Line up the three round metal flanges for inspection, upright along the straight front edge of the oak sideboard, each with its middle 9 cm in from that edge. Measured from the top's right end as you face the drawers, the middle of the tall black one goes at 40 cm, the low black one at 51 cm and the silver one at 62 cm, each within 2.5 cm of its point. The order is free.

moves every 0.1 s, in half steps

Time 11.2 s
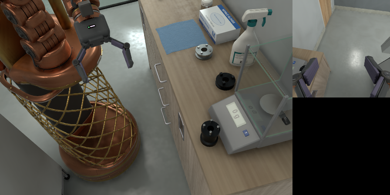C553 R468598343530554421408494461096e423536439

hold
R504506504
R513514511500498500500
R528530524500492500500
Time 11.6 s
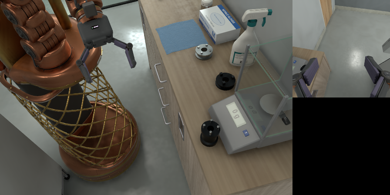C553 R470600344531554422409494459096e424537440

R543544537502488500500
R555556546502486500500
R564562552502482500500
R566568554504478500500
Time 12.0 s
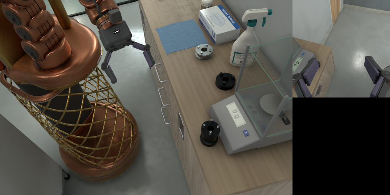C553 R482613354539554426414494450096e431545445

R566568556504474500500
R566568556504472500500
R566570556506472500500
R564570556506470502500
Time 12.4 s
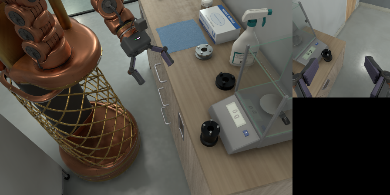C553 R494626365551555434423495436096e439555449

R566566558506468500500
R568568558506468500500e538536491
R566568556504468502500
R566566556504466502500
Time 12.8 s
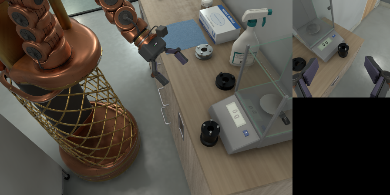C553 R510642378565558450441496419096e448564450

R566568558504466502500
R566568558506466500500
R566570558506468502500e545546483
R564568556504468502500e543546483
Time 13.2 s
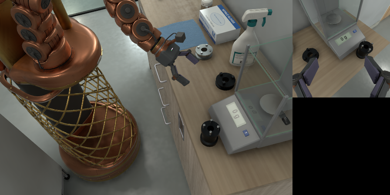C553 R524656390573560467461497408096e457575449

R564568556504468502500
R564566556504470502500
R564566556504472500500
R564568556504474500500
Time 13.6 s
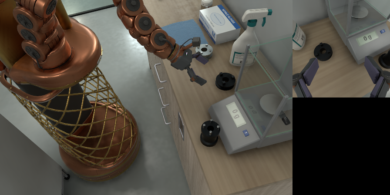C553 R537671402578561484480498402096e466587448

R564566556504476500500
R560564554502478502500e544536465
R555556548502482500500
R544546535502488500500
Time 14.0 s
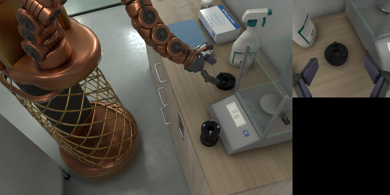C553 R550684414578562495494500400096e474597443

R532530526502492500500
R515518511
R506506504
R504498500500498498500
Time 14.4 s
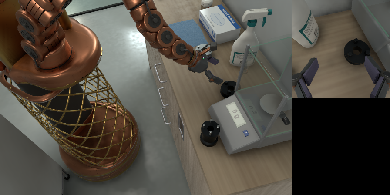C553 R553688416578562497496500400096e476601442

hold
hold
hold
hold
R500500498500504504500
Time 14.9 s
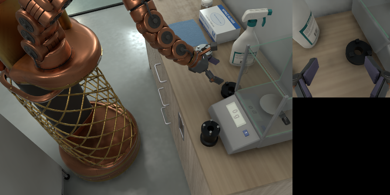C553 R553687416579562498497500400096e476601442

R502500496500508506500
R506498494501514510500
R505500490501522516500
R505500492503528518500
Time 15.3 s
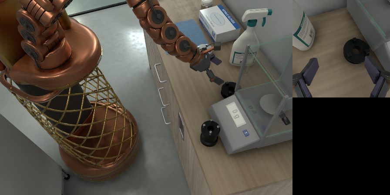C553 R554687415573567491487500401096e478597442

R505500490503530518500
R505500490503532516500
R505500490503534514500
R505500490503536510500
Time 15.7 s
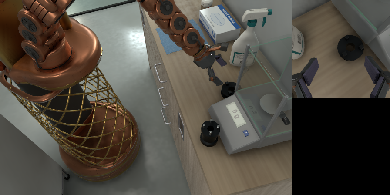C553 R555688412561576477465500406096e482593442

R507498491502536504500
R503502490500536500500
R503502492496536496500
R505504492496532494500
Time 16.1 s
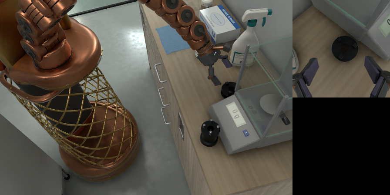C553 R557687410552576461441499419096e480599444

R507500491495528492500
R507498491495520492500
R505498492496514494500e512508503
hold
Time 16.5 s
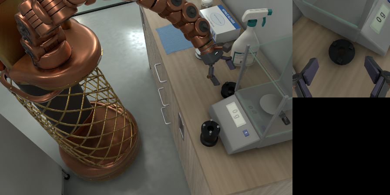C553 R558687409549572451429500430096e481603444

R502500500
hold
hold
R500500500
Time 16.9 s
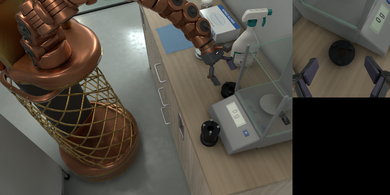C553 R558687409549572451429500430096e482603444

R502504496498500500500
R505512492496500498500
R513526485496500494500e511530481
R520540477491500491500e518548475
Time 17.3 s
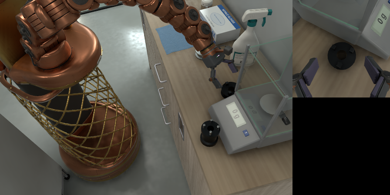C553 R561691407550569448428500430096e483607441

R522548474491500491500e522554472
R522542476e522542474
R517534483e521530479
R511524485e515520483
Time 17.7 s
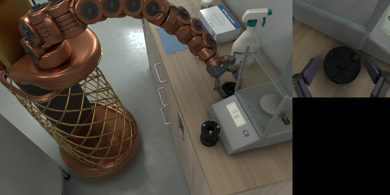C553 R565699402552566446428500430096e488616436

R505518492e507514489
Re504506496
hold
hold
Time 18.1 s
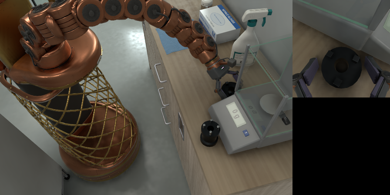C553 R566701401553566446428500430096e489618434

hold
R500500500500500500460
R500500500500500500460
R500500500500500500460
R500500500500500500460
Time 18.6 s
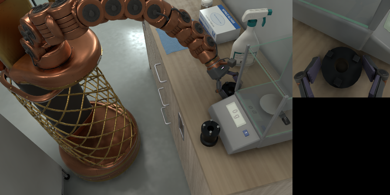C553 R566701401553566446428500430088e489618435

R500500500500500500460
R500500500500500500490
R500498500500500500490
R500486500500500500490e503482512
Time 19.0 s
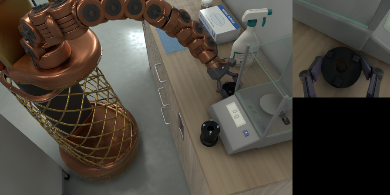C553 R566701401553566446428500430079e489618435

R496470502e504464526
R483456511500496500500e489448539
R469448522498492500500e474442554
R450456533498486500500e459446571
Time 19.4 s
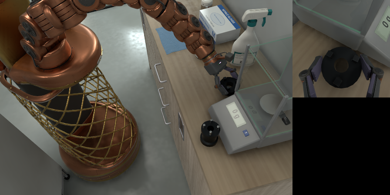C553 R562693404555565448431501427079e486608442

R439468542500484502500e449458580
R448482534500488502500e458478563
R469492520500494502500e478488538
R481500513500496502500
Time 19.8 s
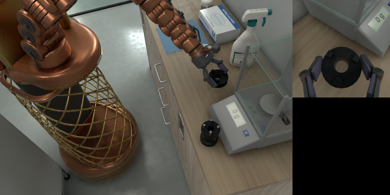C553 R552689410560565454439500421079e477603455

R483500513500496502500
R483498513500494500500
R483498511500494500500
R483498509500496500500
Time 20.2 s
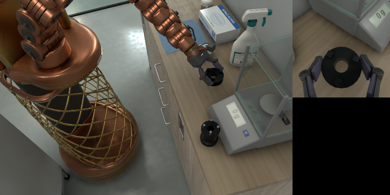C553 R548689413562566456442500418079e472604459

R485498511500496500500
R483498513500494500500
R481500513500494500500
R481502511500494500500
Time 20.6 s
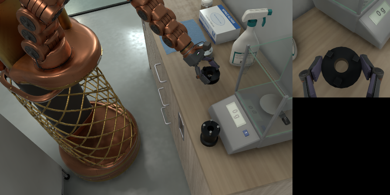C553 R545689415563566458444501417079e470604463

R481504511
R481502511498494500500
R481500509500494500500e503484514
R478500507502496502500
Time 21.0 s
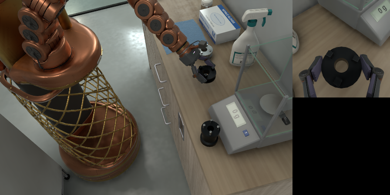C553 R541689417565565461448500414079e469603466

R481500511
R483500509500498500500e495496514
R485500511500496500500
R485500511500494500500e495498512
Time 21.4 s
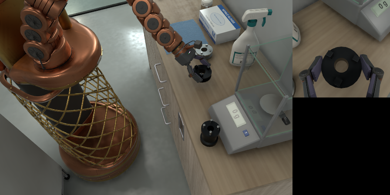C553 R537690420566566463451500413079e469600468

R475506516500494500500
R456522525500490500500
R452532531500488500500
R465532522500492502500
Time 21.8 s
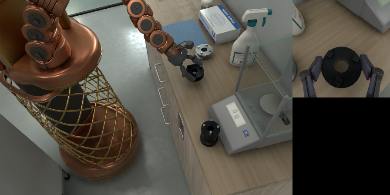C553 R530694425568566468457500410079e467602472

R485524511500496502500
hold
hold
hold
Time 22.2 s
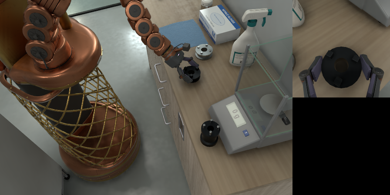C553 R528697426568566469459500409079e468604473

R500500500
hold
R498506500
R498514500500498500500
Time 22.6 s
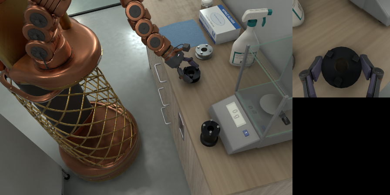C553 R528698426568566469459500409079e468605473

R498518500
R498518500
hold
hold
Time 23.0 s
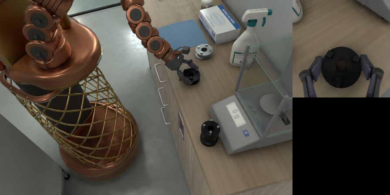C553 R527701426569566470460500409079e468608472

R500500500
hold
hold
R500500500500500500517
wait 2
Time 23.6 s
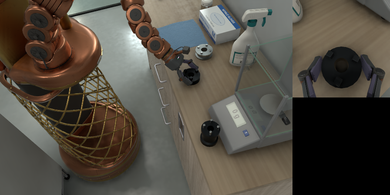C553 R528701426569566470460500409081e469608472

hold
hold
hold
R496494502
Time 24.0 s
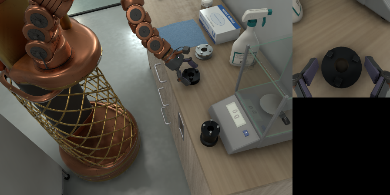C553 R528701426569566470460500409096e469608472

R490484505
R483468513
R478454526500498500500
R485448543498494500500
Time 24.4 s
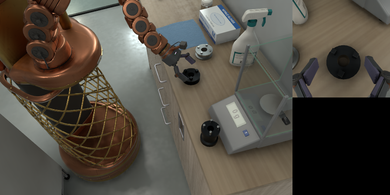C553 R525696429569566470460501408096e465602475

R502452566498486498500
R522464585498478498500
R538480594500474498500
R547490597500472496500
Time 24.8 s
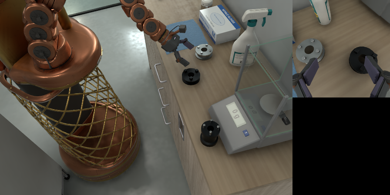C553 R528687446573565480473500404096e460595482

R546496591500474496500
R539496576500478496500
R530496554502486498500
R516498531502492500500
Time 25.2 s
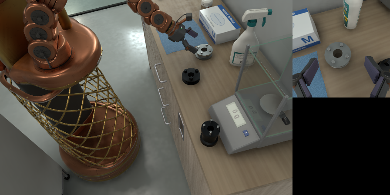C553 R536686463577563491488500401096e460596487

hold
hold
Re492508505
hold
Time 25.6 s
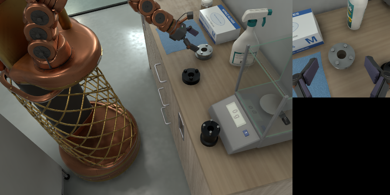C553 R537686464577563492489500401096e460596487

hold
hold
R506510500
R516520499
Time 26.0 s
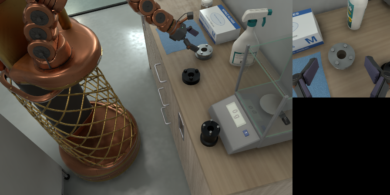C553 R537687464577563492490500401096e460598487

R526534498
R534542498
R534544496
R528536496e531530480
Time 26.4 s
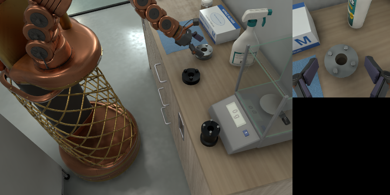C553 R544696463577564492489500401096e464606484

R520528497e529516478
R518518497e527512480
R512508499e517506487
hold
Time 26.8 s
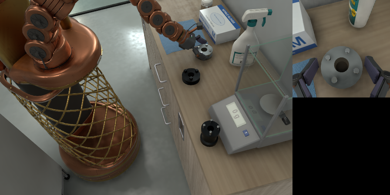C553 R547700463577564492489500401096e469609481

hold
hold
hold
R500500500500500500460
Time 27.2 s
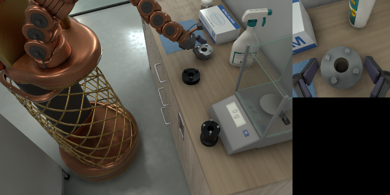C553 R547700463577563492490500401096e469609480

R500500500500500500460
R500500500500500500460
R500500500500500500460
R500500500500500500460
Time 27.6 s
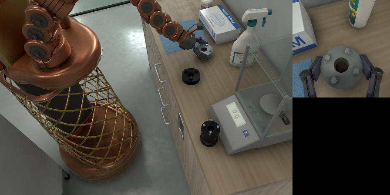C553 R547700463577563492489500401078e469609481

R500500500500500500490
R500500500500500500490
R500500500500500500490
R500492500
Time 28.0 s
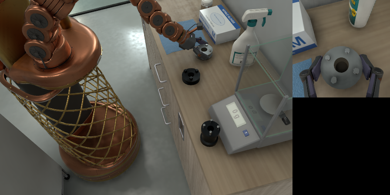C553 R547700463577564492489500401078e469609481

R498478500
R488462497500502500500
R473450490500508500500
R451450481498514500500
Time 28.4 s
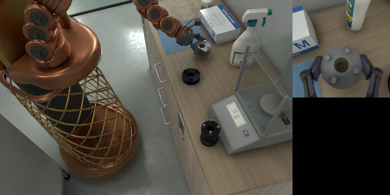C553 R543692462576564490487501401078e467603483

R428468471498518500500
R418490467498520500500
R418508467498522502500
R432520473498518502500
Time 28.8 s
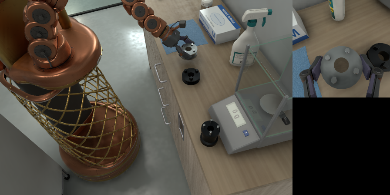C553 R526691455574564480474500403078e458600490

R459524483500512502500
R479520489
R492508497
hold
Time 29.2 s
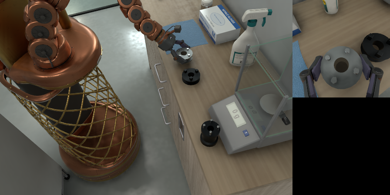C553 R522695454573565477470500405078e456603492

hold
R496512498500502500500
R494522498
R494526498
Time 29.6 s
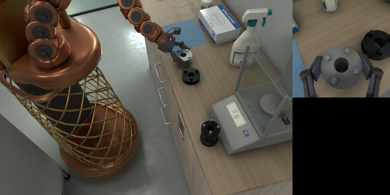C553 R522697454573565477469500405078e456605493

R496522498
R498514498
hold
hold
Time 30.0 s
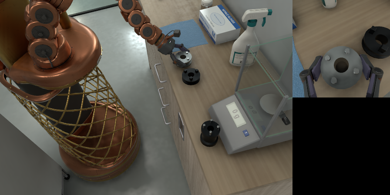C553 R522700454573565477469501405078e457608493

R500500498498500500518
hold
hold
hold
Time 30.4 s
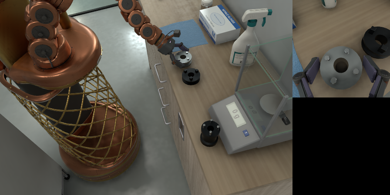C553 R522700453573564476469500405095e457608493

hold
hold
R498498500
R498486500
R496468500
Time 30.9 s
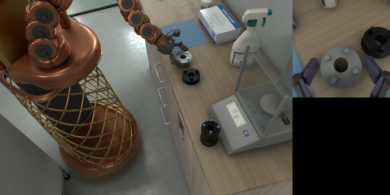C553 R521699453573564476469500405096e456607493

R493448490500502500500
R493438478500504500500
R499438454500506500500
R503448428500510500500
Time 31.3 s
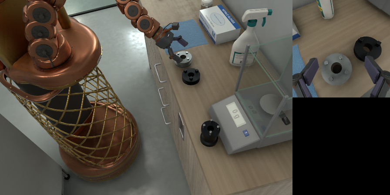C553 R520687449572565475468500405096e455595489

R506466403500512498500
R509478393500514498500
R509488389498516498500e527496430
R509490389498518498500e528500434
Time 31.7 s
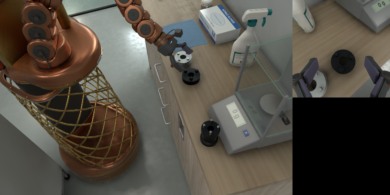C553 R522682427570564468459500409096e462589473

R509492389498518498500e527498430
R508490387500518498500
R509490389498518498500
R509488389498520498500
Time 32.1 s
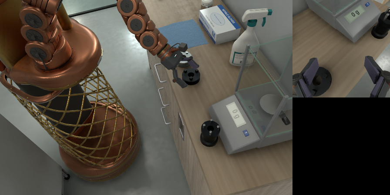C553 R524680406566564460448500414096e467588456

R511490391498518498500
R511490389500518496500
R508490387500516498500
R509490391498514498500
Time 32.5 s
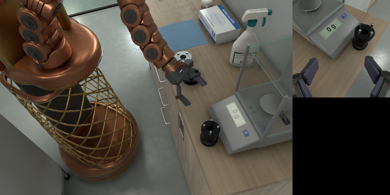C553 R526678380560563451436500423096e472587438

R509490397498512498500
R508492407498510498500
R507492431500506498500
R505496456500504498500
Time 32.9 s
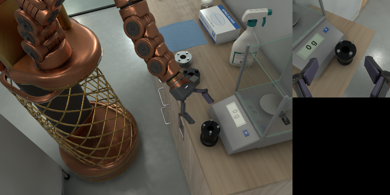C553 R528676362557562446431500428096e474587423

R503498480
R502498494
hold
hold
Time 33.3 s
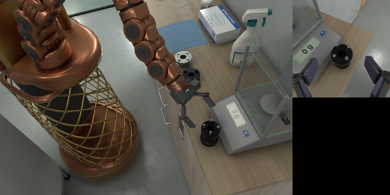C553 R528676357556562445430500428096e474587421

Re501510514
hold
hold
hold
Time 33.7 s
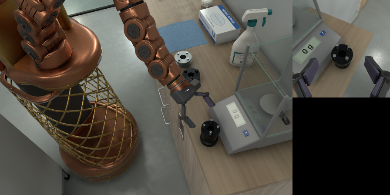C553 R528676358556562445430500428096e474589423

R506508494500500500485
R511520487
R519534481
R522544476
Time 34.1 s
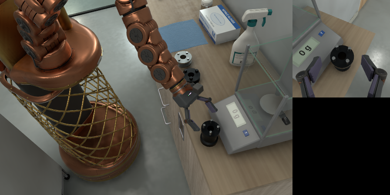C553 R531679355556562445430500429082e475593420

R520548475
R519540479
R513530483
R511522487
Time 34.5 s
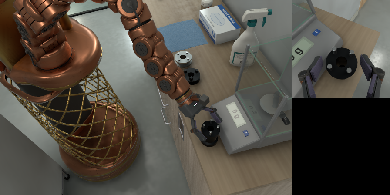C553 R535688351556562445430500429081e477602415

hold
R500506498
hold
R500502500
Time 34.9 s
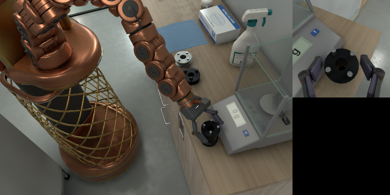C553 R535690350556562445430500428081e477603414

hold
hold
R500500500500500500460
R500500500500500500460
R500500500500500500460
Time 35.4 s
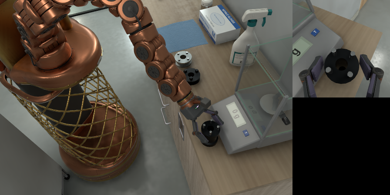C553 R535690350556562445430500428079e477603414

R500500500500500500460
R498500500500500500460
R500500500500500500490
R500500500500500500490
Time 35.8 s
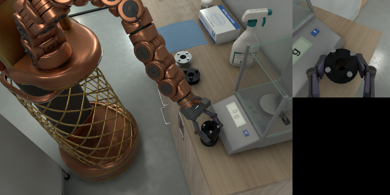C553 R535690350556562445430500428063e477603414

R500500500500500500490
R500492500
R500478500
R500454502500498500500
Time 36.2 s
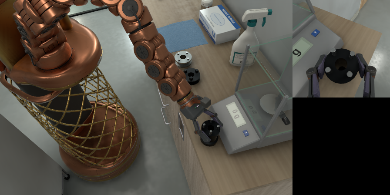C553 R535689350556562445430500428063e477602414

R500432506500496500500
R500428524500494500500
R500446552500492500500
R497472576500490500500
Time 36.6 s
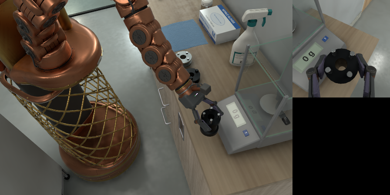C553 R535676355559562448434500425063e475589418

R498488594500488500500e496472556
R497494604500486500500e494480565
R499496606500486500500e493488571
R497498606500486502500
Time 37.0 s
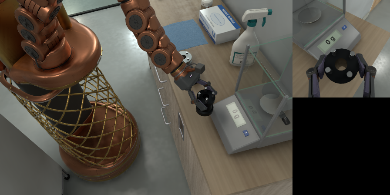C553 R534675376563562454441500419063e474585432

R497496606500486502500
R500506596500486500500
R499526574502490500500
R497538546502492502500
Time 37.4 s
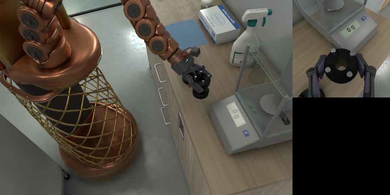C553 R533677396567563460449500414063e472586446

R500538524
R501526508500496500500
hold
hold
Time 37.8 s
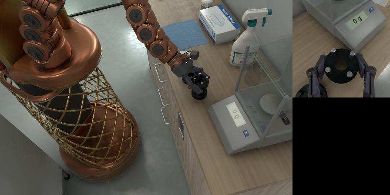C553 R533683399568563462451500413063e474591446

hold
R500498500
R500500500
R500512500
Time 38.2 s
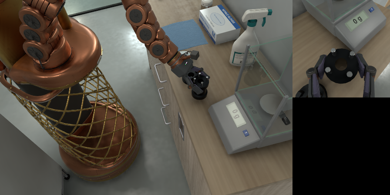C553 R533683399568563462451500413063e474591446

R498524500500498500500
R498530500
R496526500
R498514500
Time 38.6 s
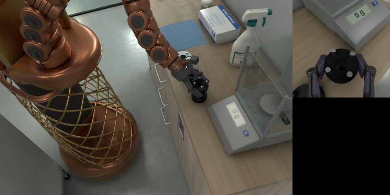C553 R533690399568563463452500412063e476596446

hold
hold
R500502500500500500533
hold
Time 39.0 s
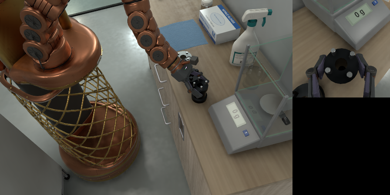C553 R533690399568563463452500412066e476596445

hold
hold
hold
hold
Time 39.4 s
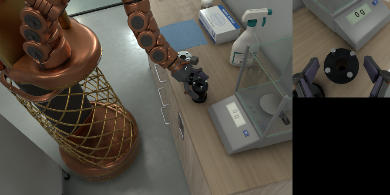C553 R533690399568563463452500412096e476596445

hold
hold
R498498500
R494490502
R488478505
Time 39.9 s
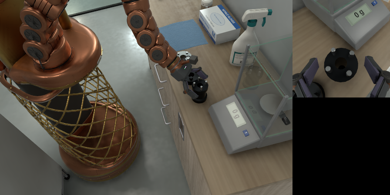C553 R533689399568563463452500412096e476595446

R481464511
R473452518
R463438523
R457430523e448436536
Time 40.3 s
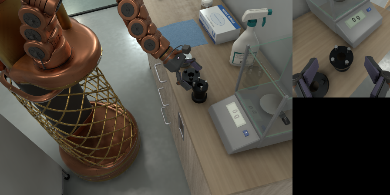C553 R527679402569563463452501412096e469586449

R457432523e448438530
R465440518e453438513
R471460514e466452502
R485474511e478468499
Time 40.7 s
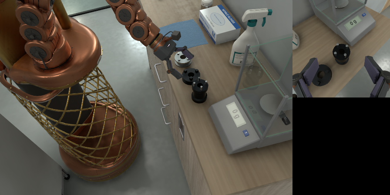C553 R518666407569563463452501412096e460573452

R492488507e488484501
Re496494500
hold
hold
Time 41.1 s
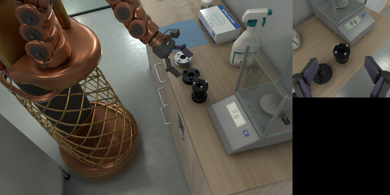C553 R518665407568563463452500412096e458571452

hold
hold
hold
hold
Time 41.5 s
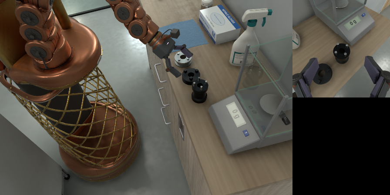C553 R518665407568563463452500412096e458571452

hold
hold
hold
hold
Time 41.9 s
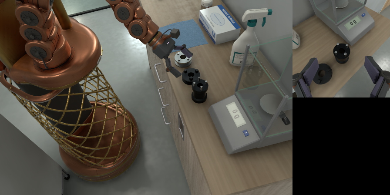C553 R518665407568563463452500412096e458571452

done
